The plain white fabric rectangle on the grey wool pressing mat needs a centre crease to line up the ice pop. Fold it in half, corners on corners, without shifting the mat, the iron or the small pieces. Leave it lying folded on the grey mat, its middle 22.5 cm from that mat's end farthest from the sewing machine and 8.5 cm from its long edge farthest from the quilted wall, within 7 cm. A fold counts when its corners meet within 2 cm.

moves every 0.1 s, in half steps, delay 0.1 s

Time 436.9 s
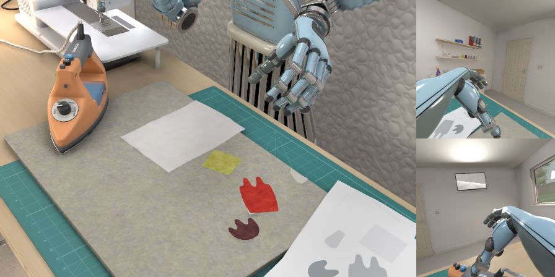C536 R428601516492560420406468486108t516523626i525655627m507655627r489656622l472656603e482644606 L525601425430566472487527595108t516477626i525345627m507345627r489344622l472344603e618550471

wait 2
Lr500512503l500503502
Lr499548501l502530515
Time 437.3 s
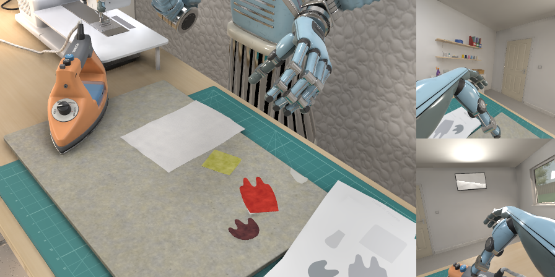C536 R428601516492560420406468486108t516523626i525655627m507655627r489656622l472656603e482644606 L525601425430566472487527595108t516477626i525345627m507345627r489347623l472345604e618550471

Li501500500r500578477l507571508
Lr502572450l509585471
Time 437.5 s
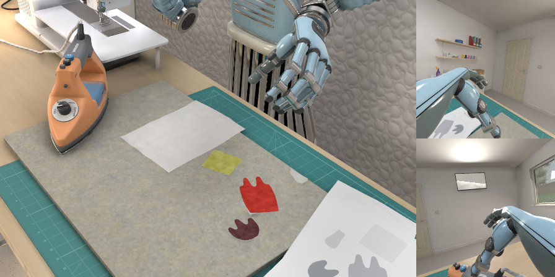C536 R428601516492560420406468486108t516523626i525655627m507655627r489656622l472656603e482644606 L525601425430566472487527595108t516477626i525345627m507345627r488398620l475382619e618550471

Lr502539454l504556448
Ll502519460
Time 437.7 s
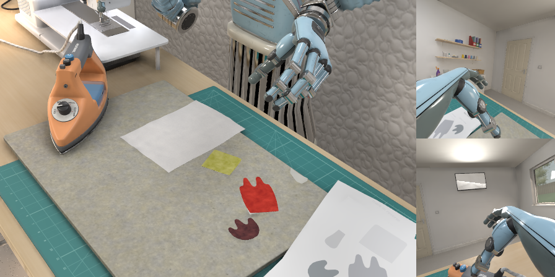C536 R428601516492560420406468486108t516523626i525655627m507655627r489656622l472656603e482644606 L525601425430566472487527595108t516478627i526345627m507345627r490435580l479438583e618550471

R500500500 Lr501501496l500502481
Lt500501499r500501497
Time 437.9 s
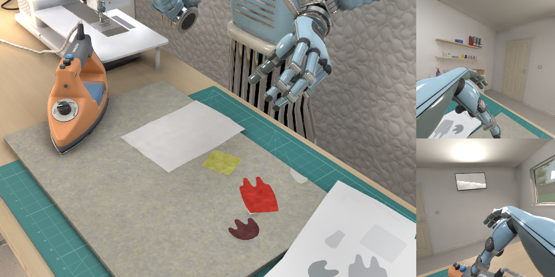C536 R428601516492560420406468486108t516523626i525655627m507655627r489656622l472656603e482644606 L525601425430566472487527595108t516477627i526345627m507345627r490436575l479439566e618550471

Lt500500499l501499496
Ll501500498
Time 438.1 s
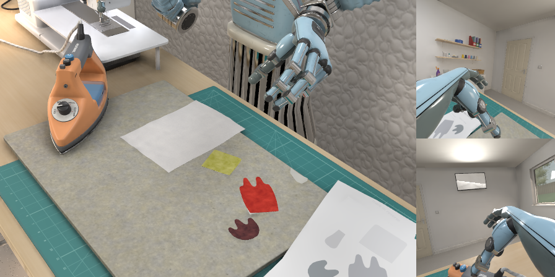C536 R428601516492560420406468486108t516523626i525655627m507655627r489656622l472656603e482644606 L525601425430566472487527595108t516476626i526345627m507345627r490437573l479439564e618550471

Lt500501500
Lr500500499e504508499
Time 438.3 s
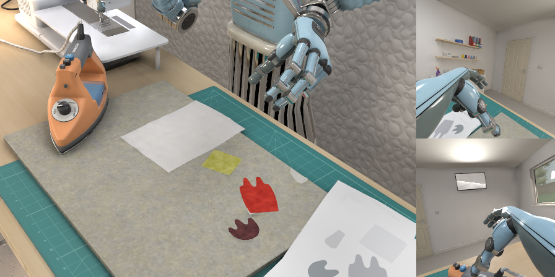C536 R428601516492560420406468486108t516523626i525655627m507655627r489656622l472656603e482644606 L525601425430566472487527595108t516475626i526345627m507345627r490437573l479439563e618550471

hold
Le510518500
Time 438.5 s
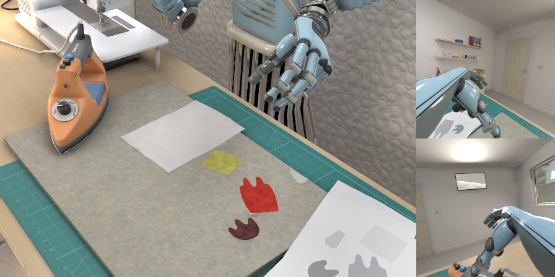C536 R428601516492560420406468486108t516523626i525655627m507655627r489656622l472656603e482644606 L525601425430566472487527595108t516477626i526345627m507345627r490437572l479439563e619551471

Le516530501
L500498502e518540502
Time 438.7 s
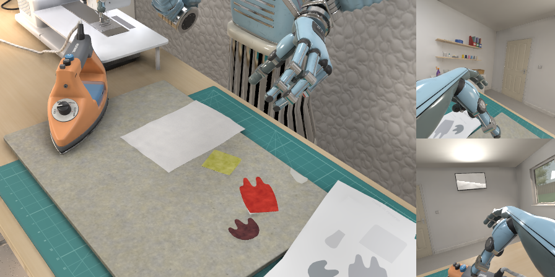C536 R428601516492560420406469486108t516523626i525655627m507655627r489656622l472656603e482644606 L525601425430566472487527595108t516477626i526345627m507345627r490437572l479439563e620554471

Le522552503
Le523566505
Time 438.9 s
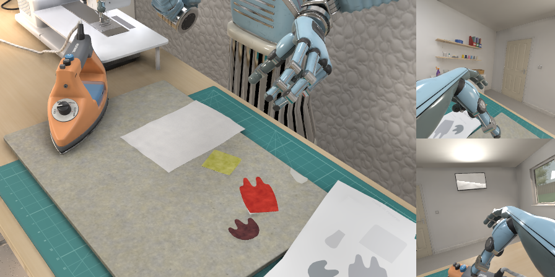C536 R428601516492560420406468486108t516523626i525655627m507655627r489656622l472656603e482644606 L525601425431566472487527595108t516477626i526345627m507345627r490437572l479439563e623559471

Le521580508
Re497506495 Le520588512
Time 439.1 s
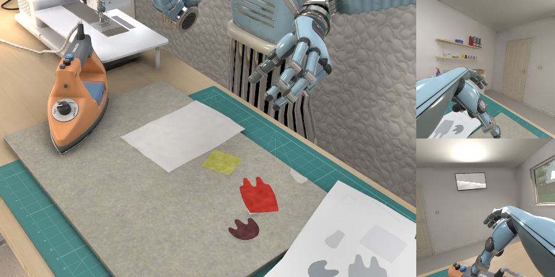C536 R428601516492560420406469486108t516523626i525655627m507655627r489656622l472656603e482644606 L525601425431566472487527595108t516477626i526345627m507345627r490437572l479439563e625568472

Le515594515
Le509590516
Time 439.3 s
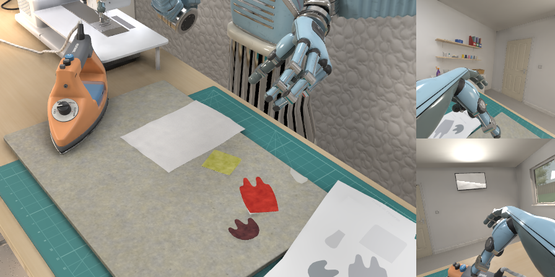C536 R428601516492560420406468486108t516523626i525655627m507655627r489656622l472656603e482644606 L525601425431566472487527595108t516477626i526345627m507345627r490437572l479439563e627578474

Le502592519
Le495594522
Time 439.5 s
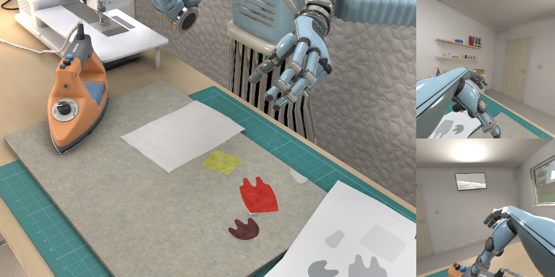C536 R428601516492560420406469486108t516523626i525655627m507655627r489656622l472656603e482644606 L525601425431566472487527595108t516477626i526345627m507345627r490437572l479439563e627588476

Le489592524
Le482590527
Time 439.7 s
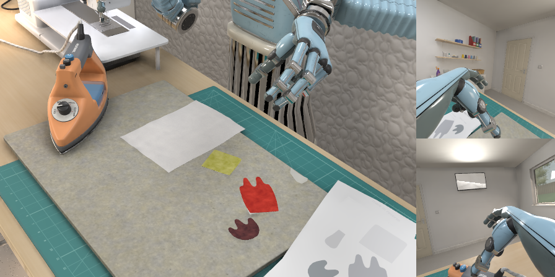C536 R428601516492560420406468486108t516523626i525655627m507655627r489656622l472656603e482644605 L525601425431566472487527595108t516477626i526345627m507345627r490437572l479439563e626598478

Le474588527
L493500503500502498500t500492501i500512500m500512500e474564517
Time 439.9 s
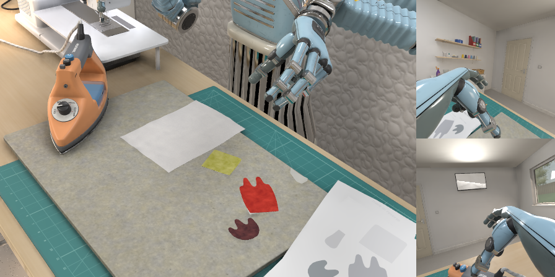C536 R428601516492560420406468486108t516523626i525655627m507655627r489656622l472656603e482644606 L525601425430566472487527595108t516477626i526345627m507345627r490437572l479439563e623607481

L481504504499506494500t500490502e480522496
L463504509499512487500t500489500i500512500m500512500e483490476
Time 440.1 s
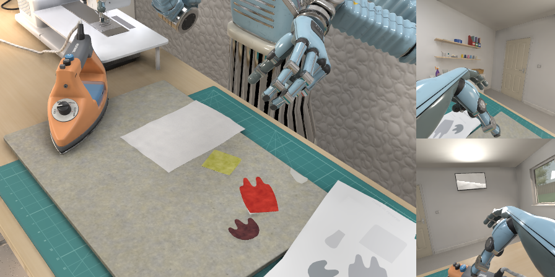C536 R428601516492560420406468486108t516523626i525655627m507655627r489656622l472656603e482644605 L522602426432569474491527596097t516469628i526356627m506356627r490437572l479439563e621610481

L450508512500518482500t500489500i500512500m500512500
L441512516500522480500t500489500i500512500m500512500
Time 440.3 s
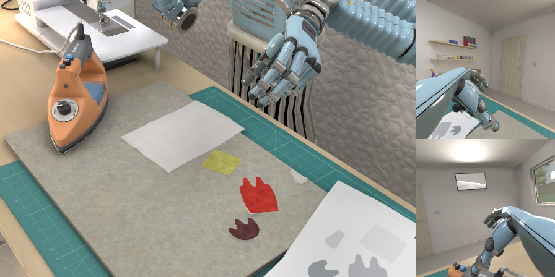C536 R428601516492560420406468486108t516523626i525655627m507655627r489656622l472656603e482644605 L517603428436574479500528596082t516463628i526364627m506364627r490437572l479439563e618608477

L439516518500522480500t500493500i500512500m500512500
L441520518500522480500i500512500m500512500
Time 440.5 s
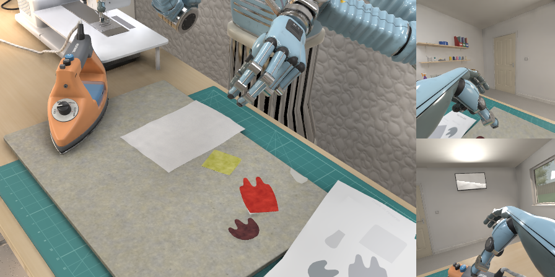C536 R428601516492560420406468486108t516523626i525655627m507655627r489656622l472656603e482644605 L510605430440578484510528596071t516459628i526372627m506371627r490437572l479439563e615606473

L441524520500522480500t500496499i500512500m500512500e466480466
L442528522500522480500t500491500i500512500m500512500e463484470
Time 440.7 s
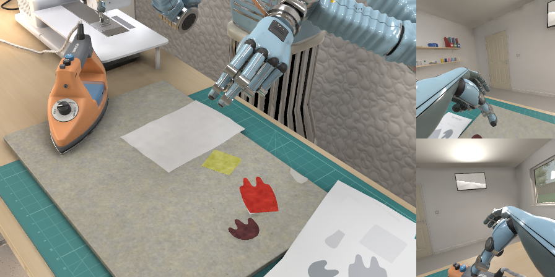C536 R428601516492560420406468486108t516523626i525655627m507655627r489656622l472656603e482644605 L505608432444582487518527595063t516457628i526378627m506377627r490437572l479439563e611604469

L444530525500520480500t500488500i500505500m500505500e461490473
L445534527502520480500t500488500i500504500m500505500
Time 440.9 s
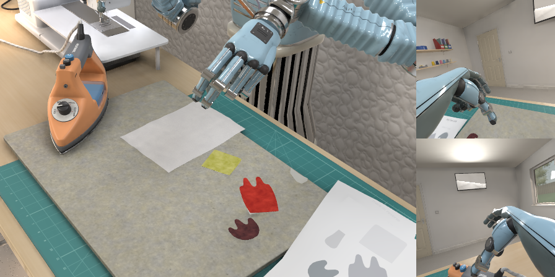C536 R428601516492560420406468486108t516523626i525655627m507655627r489656622l472656603e482644606 L498612435452587492529525592048t516448628i526384627m506383627r490437572l479439563e606603466

L445538529502522480500t500488499
L448540534500522480500t500499500m500501500l501500499
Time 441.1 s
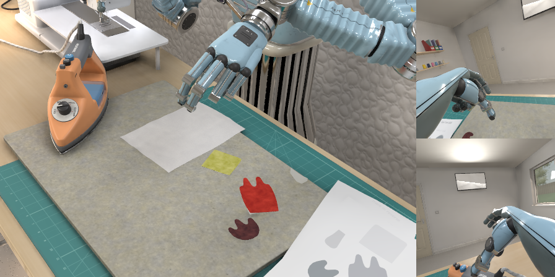C536 R428601516492560420406468486108t516523626i525655627m507655627r489656622l472656603e482644606 L494616438456590496536522591042t516443628i526385627m506385627r490437572l479439563e601603464

L451540537500522480500t500494500i499505499m500505499r500500497l501500497
L452546541500522480500t500499500i500501500m500501500r500500499l501500500
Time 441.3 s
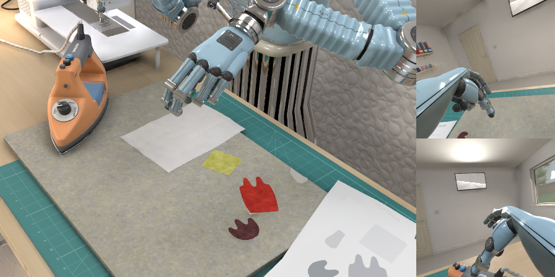C536 R428601516492560420406468486108t516523626i525655627m507655627r489656622l472656603e482644606 L487622443465594499547518586036t516440628i525388627m506388627r491437571l479439561e596604463

L456552546500522480500t500492500i500503500m500503500r500500498l501500499
L461560549502520482500t500497499i500498500m500498500r500500501l501500501
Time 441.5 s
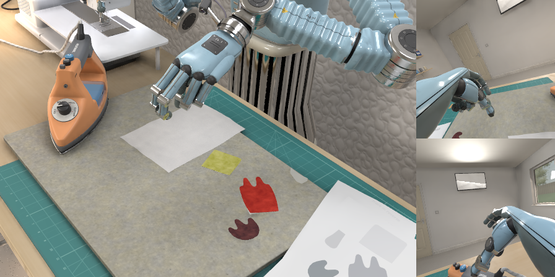C536 R428601516492560420406468486108t516523626i525655627m507655627r489656622l472656603e482644606 L484626447471596501554515583034t516439628i526388627m506388627r491437571l479439562e591606462

L467564550501518484500t500498500i500501500m501500500r500499500
L471566551499518484500t500500499i500498500m500498500r500500501e467522503
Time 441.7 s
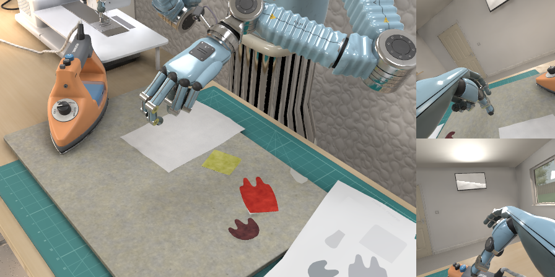C536 R428601516492560420406468486108t516523626i525655627m507655627r489656622l472656603e482644606 L480633453478597503560511579033t516436627i525387627m507387627r491437571l480439562e586609463

L473568550499518484500
L476564544501516486500
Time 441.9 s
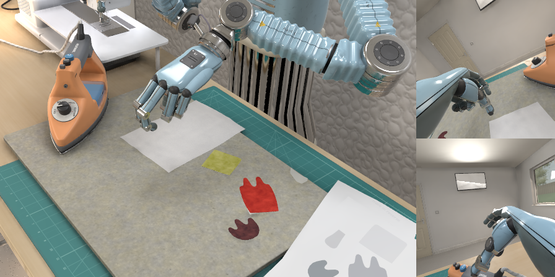C536 R428601516492560420406468486108t516523626i525655627m507655627r489656622l472656603e482644605 L477643460486599504567507574033t516436627i525387627m506386627r491437572l480439562e583612463

L481556541502512488500m500499500
L485546532500510490500
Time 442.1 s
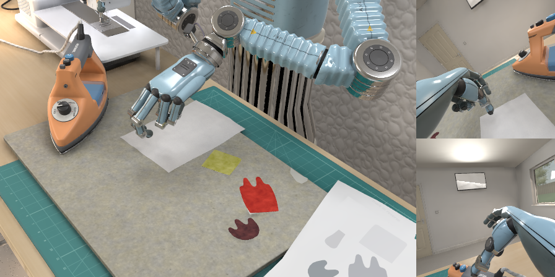C536 R428601516492560420406468486108t516523626i525655627m507655627r489656622l472656603e482644605 L476649464490599505570503571033t516435627i525386627m506386627r491437572l480439562e580614465

L489534522499508494500
L495520515
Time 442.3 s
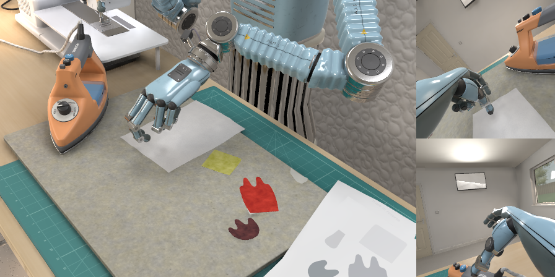C536 R428601516492560420406468486108t516523626i525655627m507655627r489656622l472656603e482644605 L475652465492600505572502569033t516435627i525386627m506386627r491437572l480439562e578616466

hold
hold
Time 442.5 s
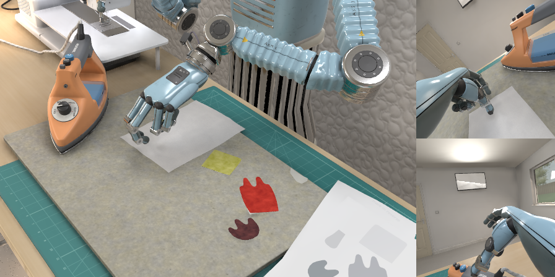C536 R428601516492560420406468486108t516523626i525655627m507655627r489656622l472656603e482644605 L475653466492600505572502569033t516435627i525386627m506386627r491437572l480439562e578617466

hold
L500500500500500498500
L500500500
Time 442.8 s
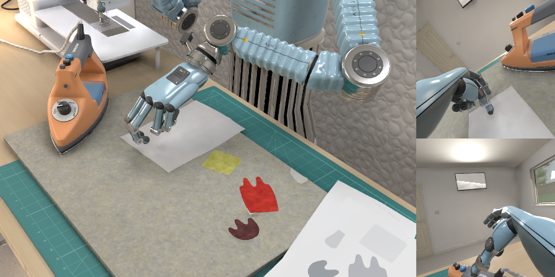C536 R428601516492560420406468486108t516523626i525655627m507655627r489656622l472656603e482644606 L475653466493600505572502569033t516435627i525386627m506386627r491437572l480439562e578617466

hold
L500502498
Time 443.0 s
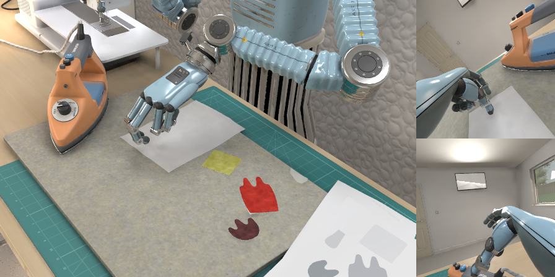C536 R428601516492560420406468486108t516523626i525655627m507655627r489656622l472656603e482644606 L475653466493600505572501569033t516435627i525386627m506386627r491437572l480439562e578617466

L503506497
L505510497
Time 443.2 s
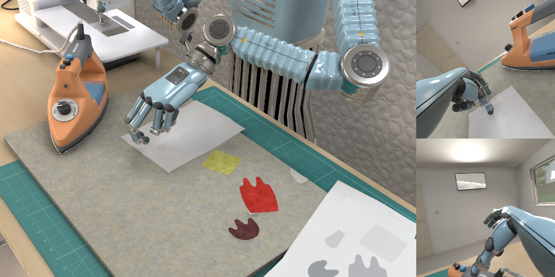C536 R428601516492560420406468486108t516523626i525655627m507655627r489656622l472656603e482644606 L475653466493600505572501569033t516435627i525386627m506386627r491437572l480439562e578617466

L505510497
L503508497500498502500
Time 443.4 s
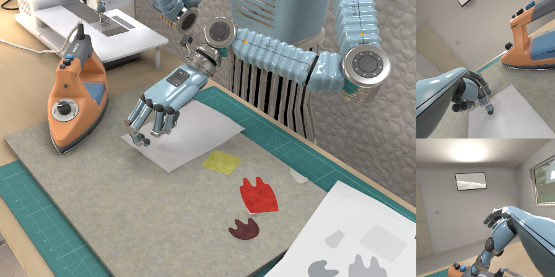C536 R428601516492560420406468486108t516523626i525655627m507655627r489656622l472656603e482644606 L475654466493600505572501569033t516435627i525386627m506386627r491437572l480439562e579617466

L503508497
L504510499
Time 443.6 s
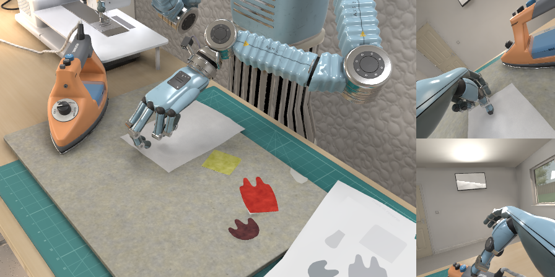C536 R428601516492560420406468486108t516523626i525655627m507655627r489656622l472656603e482644606 L475656465492600505572502570033t516435627i525386627m506386627r491437572l480439562e579618467

L505510497
L502510498
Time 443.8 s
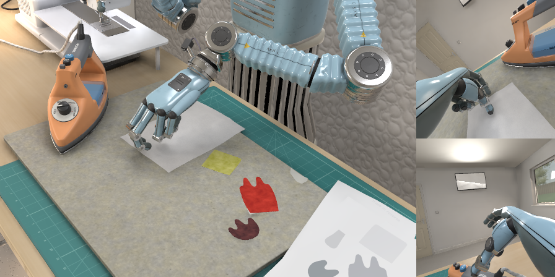C536 R428601516492560420406468486108t516523626i525655627m507655627r489656622l472656603e482644606 L476656465492600505572502570033t516435627i525386627m506386627r491437572l480439562e580618467

L500510500
L500510500
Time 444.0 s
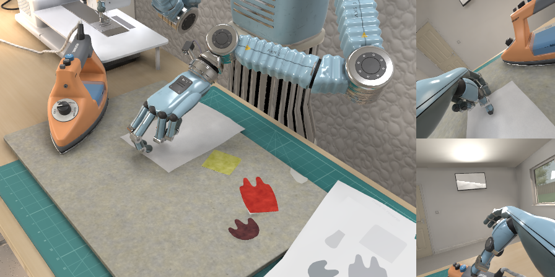C536 R428601516492560420406468486108t516523626i525655627m507655627r489656622l472656603e482644606 L476658465492600505572502570033t516435627i525386627m506386627r491437572l480439562e580618468

L502512500
L502512500e500498500
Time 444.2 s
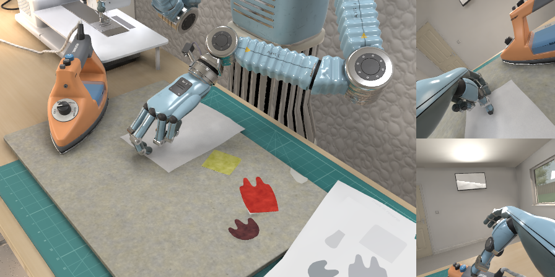C536 R428601516492560420406468486108t516523626i525655627m507655627r489656622l472656603e482644606 L476659465492600505572502570033t516435627i525386627m506386627r491437572l480439562e581619468

L500512500
L500500500
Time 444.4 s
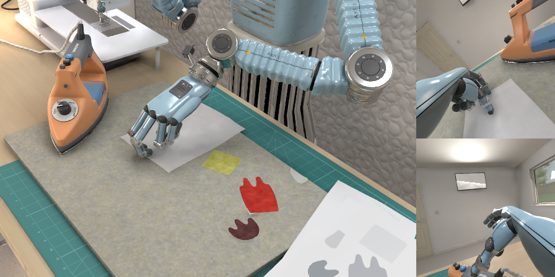C536 R428601516492560420406468486108t516523626i525655627m507655627r489656622l472656603e482644606 L476660465492600505572502570033t516435627i525386627m506386627r491437572l480439562e581618468

hold
hold
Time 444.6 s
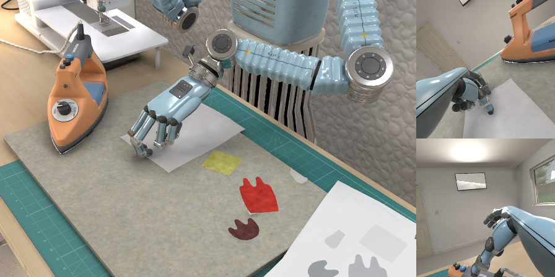C536 R428601516492560420406468486108t516523626i525655627m507655627r489656622l472656603e482644606 L476659465492600505572502570033t516435627i525386627m507386627r491437572l480439562e581618468

hold
hold
hold
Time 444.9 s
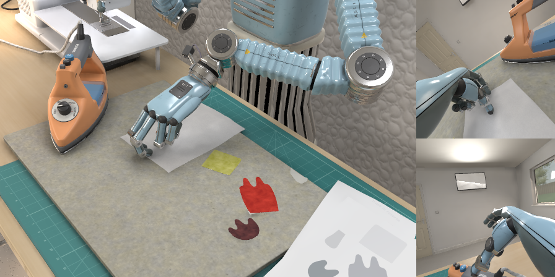C536 R428601516492560420406468486108t516523626i525655627m507655627r489656622l472656603e482644606 L476660465492600505572502570033t516435627i525387627m507386627r491437572l480439562e581618468

L500504500t499502500m501500501
L500506500t499496501i500506500m500506501
Lt500495502i500510501m500510501
Lt500494501i500505500m500505500
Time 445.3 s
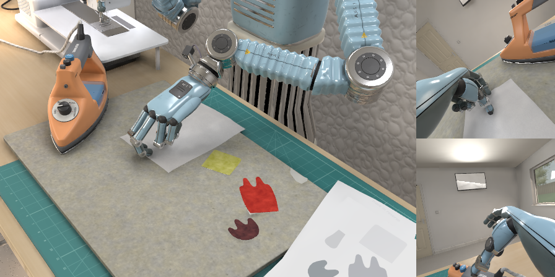C536 R428601517492560420406468486108t516523626i525655627m507655627r489656622l472656603e482644606 L476659465492600505572502570026t516434628i526392627m507391628r491437572l480439562e581618468

Lt500497500i500504500m500505500
Lt501494498i500501499m500501499r500500499
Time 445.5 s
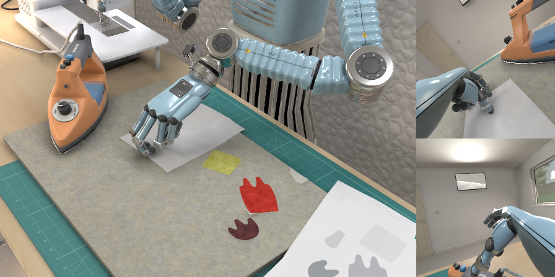C536 R428601517492560420406468486108t516523626i525655627m507655627r489656622l472656603e482644606 L476659465492600505572502570023t516433628i526394627m507394627r491437572l480439562e581618468

Lt501491498i500503499m500503499r500500496l500500497
Lt501488496i499504499m500504499l501500496
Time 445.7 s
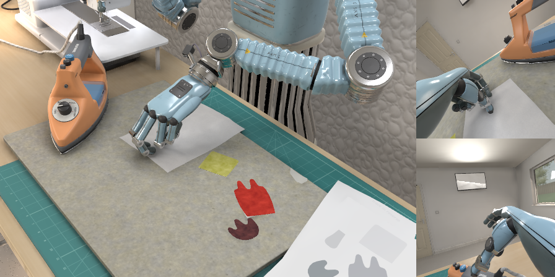C536 R428601516492560420406468486108t516523626i525655627m507655627r489656622l472656603e482644606 L476660465493600505572502570015t516427627i525396627m507396627r491437569l479439560e581618468

L500502500r500500496
L500500500t500492496i499506499m500506499r499500496l501500497
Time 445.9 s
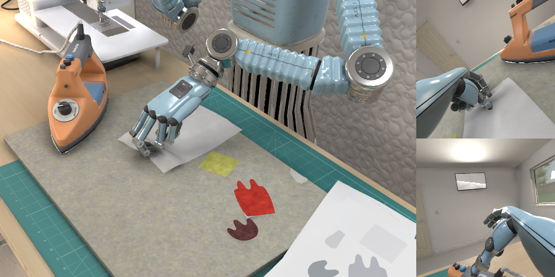C536 R428601516492560420406468486108t516523626i525655627m507655627r489656622l472656603e482644606 L476660465493600505572502570005t517420624i525399626m507398626r491438567l480439559e581618468

L500498500t500496498r499500496l501500497
L500496500r499500496l500500497
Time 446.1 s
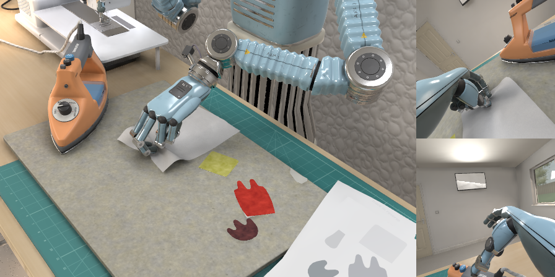C536 R428601516492560420406468486108t516523626i525655627m507655627r489656622l472656603e482644606 L476660465493600505572502570000t517418623i524402626m507402626r491438565l479439557e581618468

L500494500t500498500i500502500m500502500r500500496l500500497
L498492500r500500496l500500497
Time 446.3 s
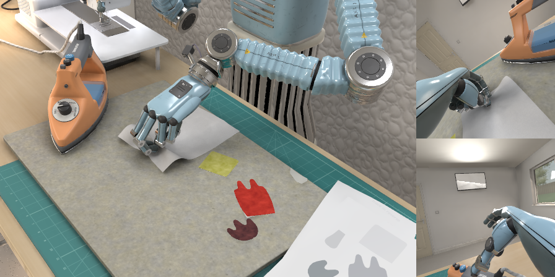C536 R428601516492560420406468486108t516523626i525655627m507655627r489656622l472656603e482644606 L476659465492600505572502570000t517417623i524403626m507403626r491438563l479439555e581618468

L497484497l500499497
L493472492i500502500r499499497l500499497
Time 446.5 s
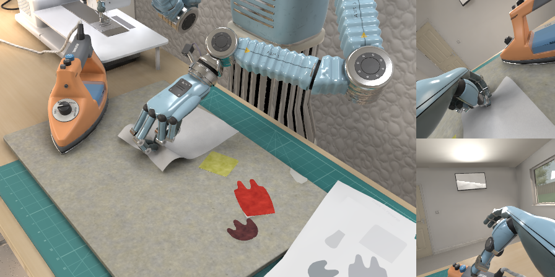C536 R428601516492560420406468486108t516523626i525655627m507655627r489656622l472656603e482644606 L475657464492600505572502570000t517417624i525403626m507403626r491438560l478438553e580618467

L485456485
L478448479r499498498
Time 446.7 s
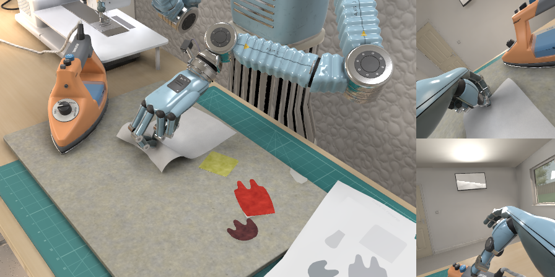C536 R428601516492560420406468486108t516523626i525655627m507655627r489656622l472656603e482644606 L473652462492600505572502570000t517417624i525403626m507403626r490438559l478438551e578616466

L485464485t500498500
L495486495r500498499
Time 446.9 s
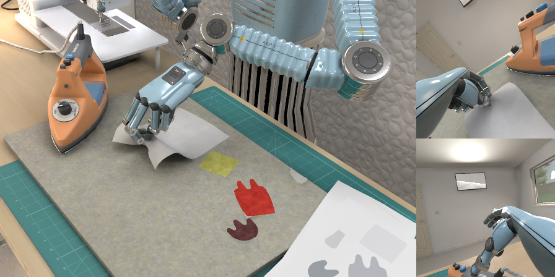C536 R428601516492560420406468486108t516523626i525655627m507655627r489656622l472656603e482644606 L472649461492600505572502570000t517417624i525403626m507403626r490437558l478438551e576614464

hold
hold
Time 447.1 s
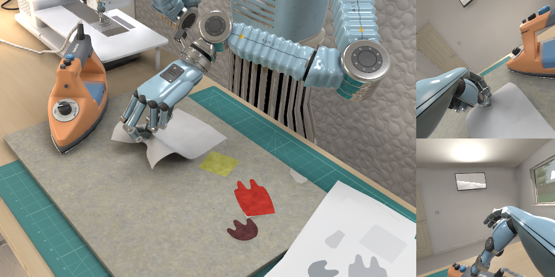C536 R428601516492560420406468486108t516523626i525655627m507655627r489656622l472656603e482644606 L472648461492600505572502570000t517417624i525403626m507403626r490436558l478438551e576614464

L500500500
hold
L500498498500498500500
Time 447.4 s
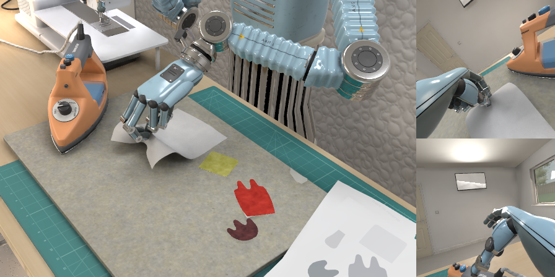C536 R428601516492560420406468486108t516523626i525655627m507655627r489656622l472656603e482644606 L472648461492600505572502570000t517417624i525403626m507403626r490436558l478438551e576614464

L497494483503494505500
L493490466504488511500
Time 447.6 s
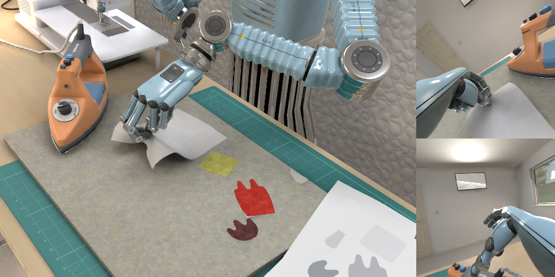C536 R428601516492560420406468486108t516523626i525655627m507655627r489656622l472656603e482644606 L471648458490599506569503572000t517417624i525403626m507403626r490436558l478438551e576614464

L492486449505480515500
L494484440504474519500
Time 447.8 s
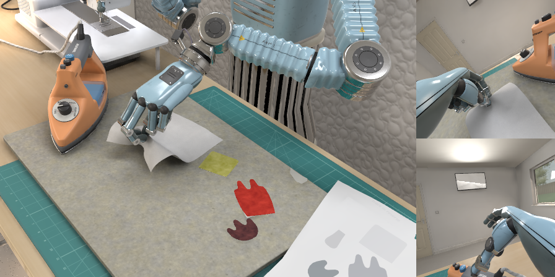C536 R428601516492560420406468486108t516523626i525655627m507655627r489656622l472656603e482644606 L470646454485599507565505576000t517417624i525403626m507403626r490436558l478438551e576614465

L499484438502470519500
L506486444499468516500
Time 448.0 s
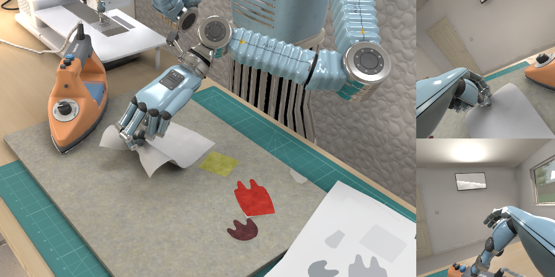C536 R428601516492560420406468486108t516523626i525655627m507655627r489656622l472656603e482644606 L470644445476597505553508584000t517417624i525403626m507403626r490436558l478438551e576616465

L512488445497468514500
L516494444497468514500e496512507
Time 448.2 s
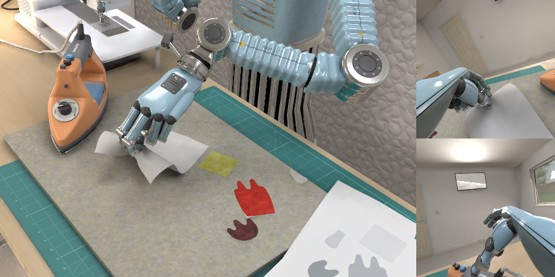C536 R428601516492560420406468486108t516523626i525655627m507655627r489656622l472656603e482644606 L470643441472596503545511589000t517417624i525403626m507403626r490436558l478438551e576617467

L517500440497468516500e498512508
L516500436496468518500e496514511
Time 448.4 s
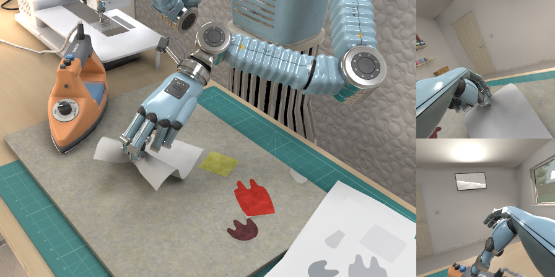C536 R428601516492560420406468486108t516523626i525655627m507655627r489656622l472656603e482644605 L472643434466594498533514593000t517417624i525403626m507403626r490436558l478438551e576619467

L516500426493470515500e490512508
L516500415490470510500e483506505
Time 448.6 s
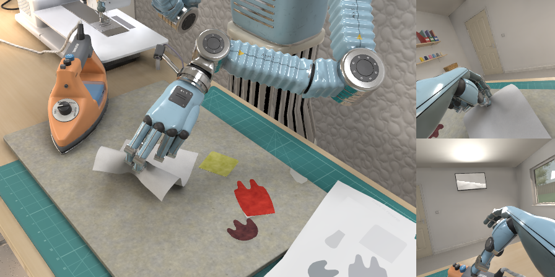C536 R428601516492560420406468486108t516523626i525655627m507655627r489656622l472656603e482644606 L474643423461591490518518597000t517417624i525403626m507403626r490436558l478438551e575620468

L512500406489474506500
L508498406489480502500
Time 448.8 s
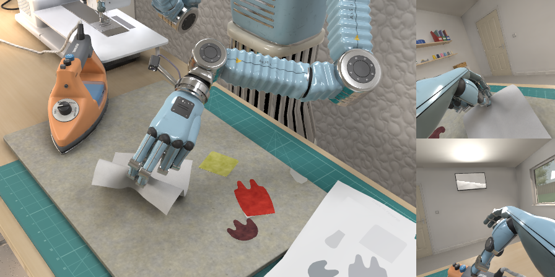C536 R428601516492560420406468486108t516523626i525655627m507655627r489656622l472656603e482644606 L475643412460590483509522597000t517417624i525403626m507403626r490436558l478438551e572620468

L504500415494488499500
L501498427
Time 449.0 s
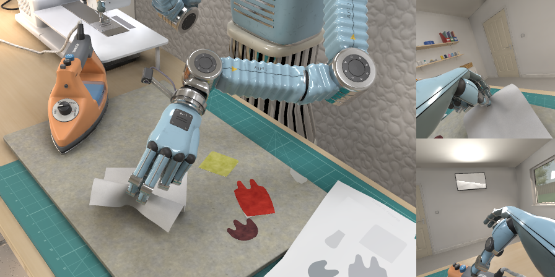C536 R428601516492560420406468486108t516523626i525655627m507655627r489656622l472656603e482644606 L475643403461590481506523597000t517417624i525403626m507403626r490436558l478438551e569619467

L499498445
L498498461
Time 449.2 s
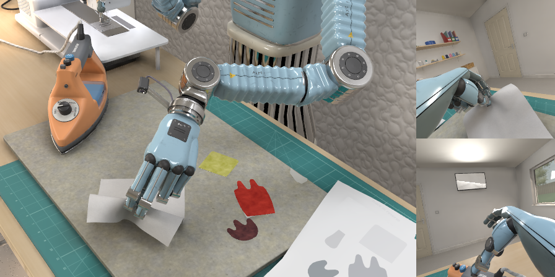C536 R428601516492560420406468486108t516523626i525655627m507655627r489656622l472656603e482644606 L475643399461590481505523597000t517417624i525403626m507403626r490436558l478438551e568617466

L498498479
hold
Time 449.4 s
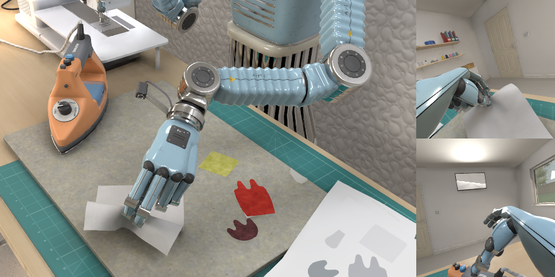C536 R428601516492560420406468486108t516523626i525655627m507655627r489656622l472656603e482644606 L474643396461590481506523597000t517417624i525403626m507403626r490436558l478438551e567616466

hold
hold
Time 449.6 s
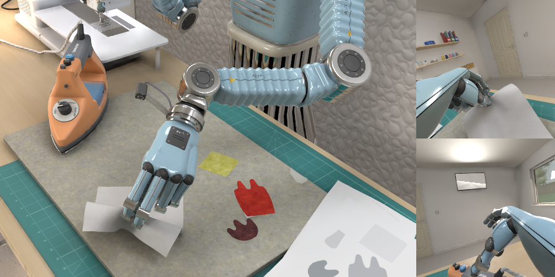C536 R428601516492560420406468486108t516523626i525655627m507655627r489656622l472656603e482644606 L475643396461590480506524597000t517417624i525403626m507403626r490436558l478438551e567616466

hold
hold
hold
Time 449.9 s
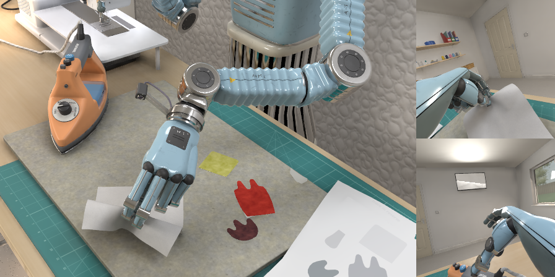C536 R428601516492560420406468486108t516523626i525655627m507655627r489656622l472656603e482644606 L475643396461590480506524597000t517417624i525403626m507403626r490436558l478438551e567616466

hold
L492498517494498499500
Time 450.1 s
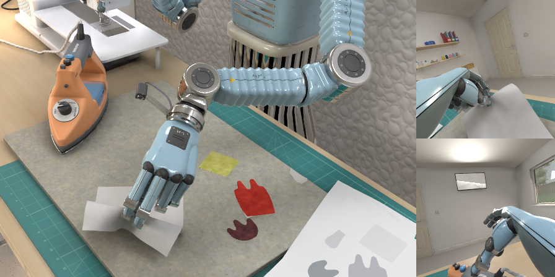C536 R428601516492560420406468486108t516523626i525655627m507655627r489656622l472656603e482644606 L475643396461590480506524597000t517417624i525403626m507403626r490436558l478438551e567616466

L483498533489496496500e484510507
L479502551487494495500e481516512
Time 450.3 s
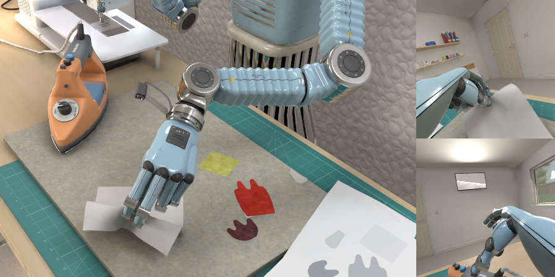C536 R428601516492560420406468486108t516523626i525655627m507655627r489656622l472656603e482644606 L473643399463590476505528596000t517417624i525403626m507403626r490436558l478438551e566617467

L481508561487494495500
L489524563487496493500
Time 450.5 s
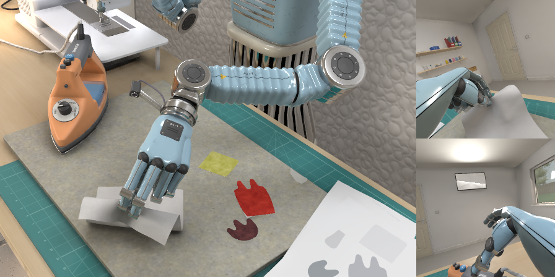C536 R428601516492560420406468486108t516523626i525655627m507655627r489656622l472656603e482644605 L471644406465589471503532595000t517417624i525403626m507403626r490436558l478438551e563620469

L499540555491496494500
L501546541495498497500
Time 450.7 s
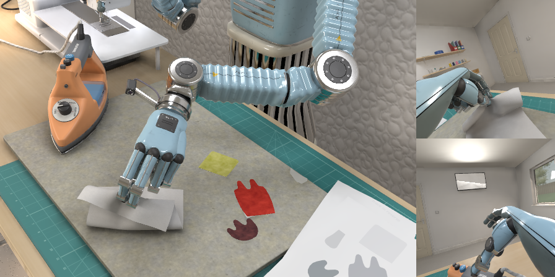C536 R428601516492560420406468486108t516523626i525655627m507655627r489656622l472656603e482644605 L471648412468589467502536593000t517417624i525403626m507403626r490436558l478438551e563624472

L500542531496500499500
L502534521
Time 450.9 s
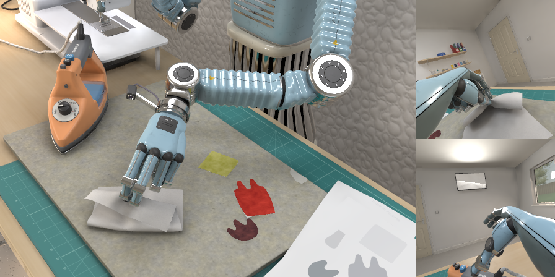C536 R428601516492560420406468486108t516523626i525655627m507655627r489656622l472656603e482644605 L471653415468588465502538593000t517417624i525403626m507403626r490436558l478438551e563626475

L499524512
L501512506500500500500
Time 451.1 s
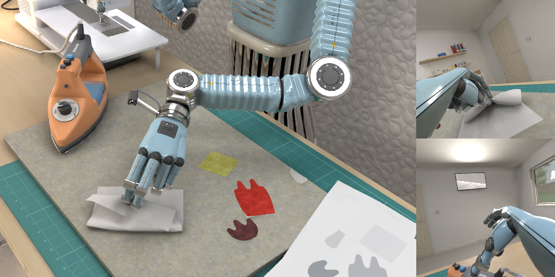C536 R428601516492560420406468486108t516523626i525655627m507655627r489656622l472656603e482644605 L471655416468588465502538593000t517417624i525403626m507403626r490436558l478438551e563628476

hold
L500500500
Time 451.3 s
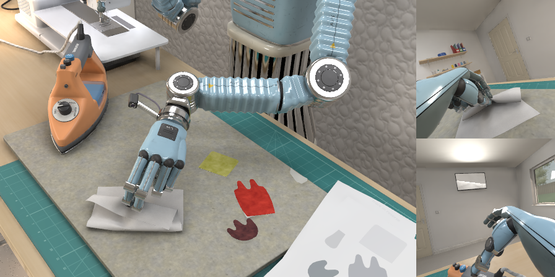C536 R428601516492560420406468486108t516523626i525655627m507655627r489656622l472656603e482644605 L471656417468588465502538593000t517417624i525403626m507403626r490436558l478438551e563628476

hold
L500500502
L500498508500498500500
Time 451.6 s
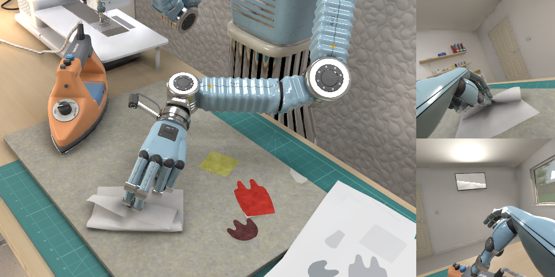C536 R428601516492560420406468486108t516523626i525655627m507655627r489656622l472656603e482644605 L471656417468588465502538593000t517417624i525403626m507403626r490436558l478438551e563628476

L499498512t500498499
L498500510t500502500i500499500m500499500r500500502l501500502
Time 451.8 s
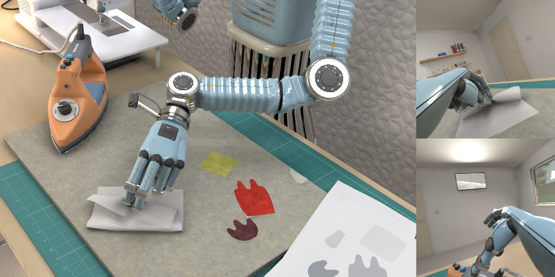C536 R428601516492560420406468486108t516523626i525655627m507655627r489656622l472656603e482644605 L471656418468588465501538593000t517417624i525403626m507403626r490436558l478438551e562628477

L499500504t500507502i501494501m500494501r500501509l502502505
Lt500510502i501492501m500492501r500501507l501501507
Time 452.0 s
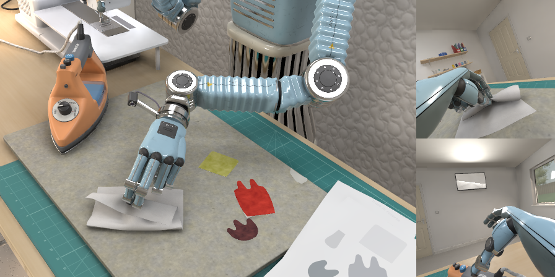C536 R428601516492560420406468486108t516523626i525655627m507655627r489656622l472656603e482644605 L471656418468588464501538593000t516418624i525402626m507402626r491436559l478438552e562629477

Lt500509502i501493501m500493501r500500510l501501504
Lt500505500i500496500l501500502
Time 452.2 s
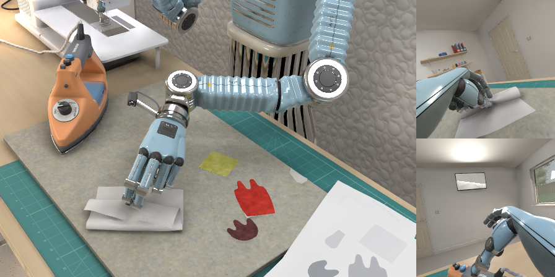C536 R428601516492560420406468486108t516523626i525655627m507655627r489656622l472656603e482644605 L471656418468588464501538593014t516426626i526396627m507395627r491437567l479439558e562629477

L501498504t500504502i500495500m500495500r500501504l501500502
L501492523t500505500r500500502e500500500
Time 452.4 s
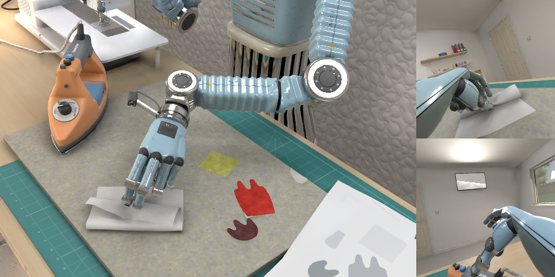C536 R428601516492560420406468486108t516523626i525655627m507655627r489656622l472656603e482644605 L471656418468588464501538593017t516428626i526394627m507394627r491437570l479439558e562629477

L501484543i500496500m500496500l500500502e503502503
L504470560500506498500t500505500i500494500m500494500l501500502
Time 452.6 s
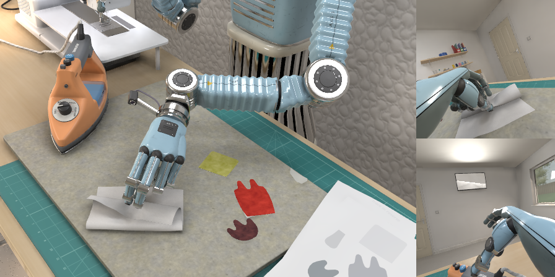C536 R428601516492560420406468486108t516523626i525655627m507655627r489656622l472656603e482644606 L471654423468588464501538593024t516431627i526391627m507390627r491437572l479439560e563629477

L507460565502514498500t499506501i500497500m500497500l501500502
L512458548504522499500t500506500i500495500m500495500l501500502
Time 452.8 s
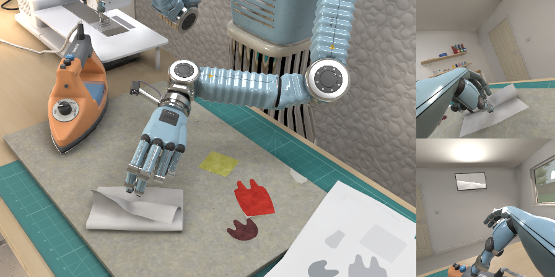C536 R428601516492560420406469486108t516523626i525655627m507655627r489656622l472656603e482644606 L472650430467588467506537593033t516436629i526387627m507387627r491437572l479439561e566629477

L515462526504528499500t501500498
L522464511504532499500t501502499i500495500m500495500
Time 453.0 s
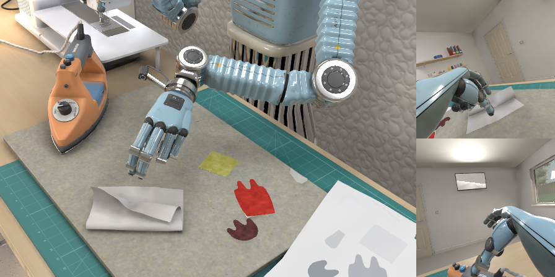C536 R428601516492560420406468486108t516523626i525655627m507655627r489656622l472656603e482644606 L473646434464589471516536592037t516438628i526385627m507385627r491437572l480439562e571627475

L528462502506534501500i500498500m500497500e581454464
L538460494508532502500t500504500i500496500m500496500
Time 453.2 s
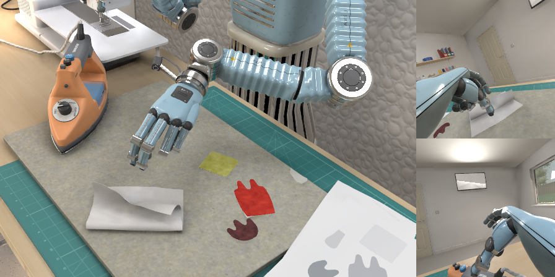C536 R428601516492560420406469486108t516523626i525655627m507655627r489656622l472656603e482644606 L475643434462589476524535591040t516439627i526383627m507383627r491437572l480439562e580623471

L545460489507532504500t500505500i500496500m500496500
L552460485509532504500i500496500
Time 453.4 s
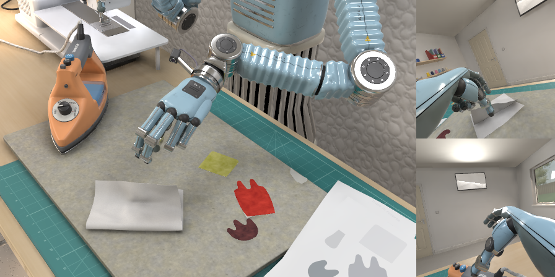C536 R428601516492560420406468486108t516523626i525655627m507655627r489656622l472656603e482644606 L481638433458590485537532587045t516441627i526380627m507380627r491437572l480439562e591616468

L557462481511530504500t500504500i500497500m500497500
L551466480511526506500e586406492
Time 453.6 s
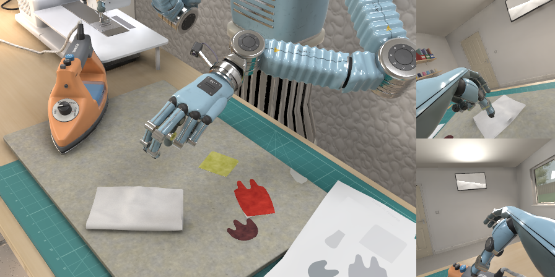C536 R428601516492560420406468486108t516523626i525655627m507655627r489656622l472656603e482644606 L487633432456589494547529583048t517443628i526378627m507378627r491437572l480439562e602606466

L545472481509522506500e568412498
L534480485507516504500i500499500e547434502
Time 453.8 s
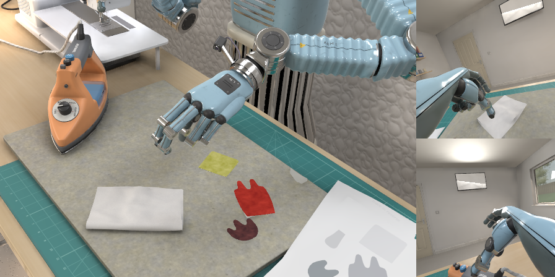C536 R428601516492560420406468486108t516523626i525655627m507655627r489656622l472656603e482644606 L492630430453588501554527580050t516444628i526377627m507377627r491437572l480439562e609596465

L524486491505510503500e528452502
L511492494
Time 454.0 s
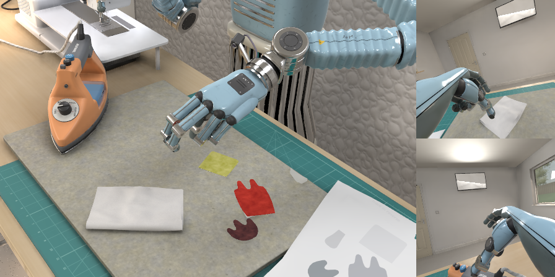C536 R428601516492560420406468486108t516523626i525655627m507655627r489656622l472656603e482644606 L495629429453588505557526578051t516444628i526377627m507377627r491437572l480439562e613591466

hold
L500500500500500500500
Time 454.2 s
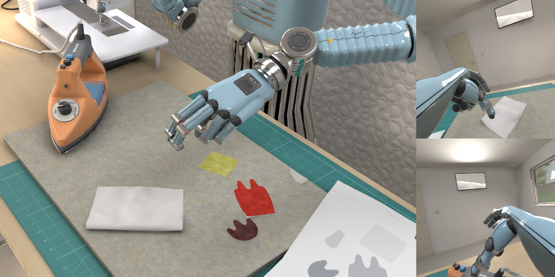C536 R428601516492560420406468486108t516523626i525655627m507655627r489656622l472656603e482644606 L495628429452588506557526578051t516444628i526377627m507377627r491437572l480439562e613590466

hold
hold
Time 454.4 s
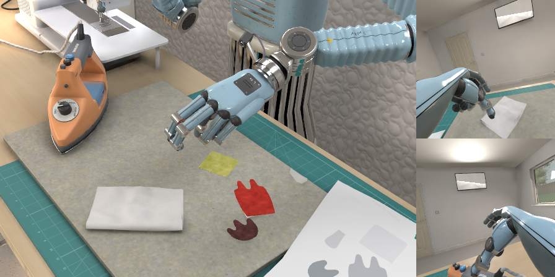C536 R428601516492560420406468486108t516523626i525655627m507655627r489656622l472656603e482644606 L495629429452588506557526578051t516444628i526377627m507377627r491437572l480439562e613590466

hold
hold
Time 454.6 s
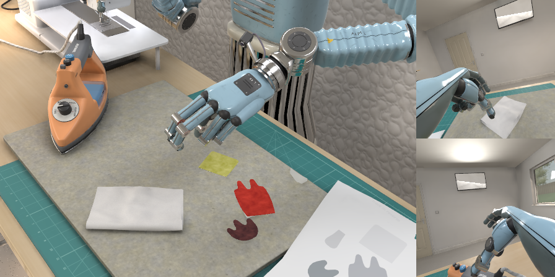C536 R428601516492560420406468486108t516523626i525655627m507655627r489656622l472656603e482644606 L495628429452588506557526578051t516444628i526377627m507377627r491437572l480439562e613590466

hold
hold
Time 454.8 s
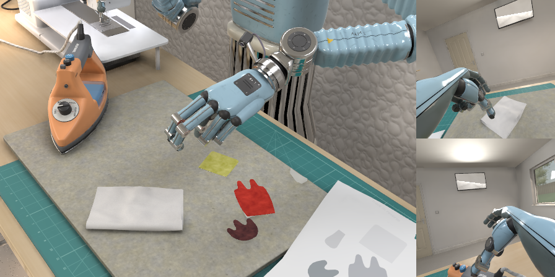C536 R428601516492560420406468486108t516523626i525655627m507655627r489656622l472656603e482644606 L495629429452588506557526578051t516444628i526377627m507377627r491437572l480439562e613590466

hold
hold
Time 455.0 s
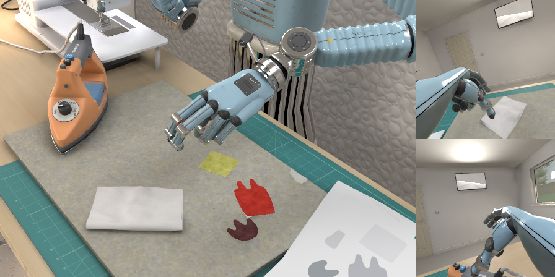C536 R428601516492560420406468486108t516523626i525655627m507655627r489656622l472656603e482644606 L495629429452588506557526578051t516444628i526377627m507377627r491437572l480439562e613590466

done
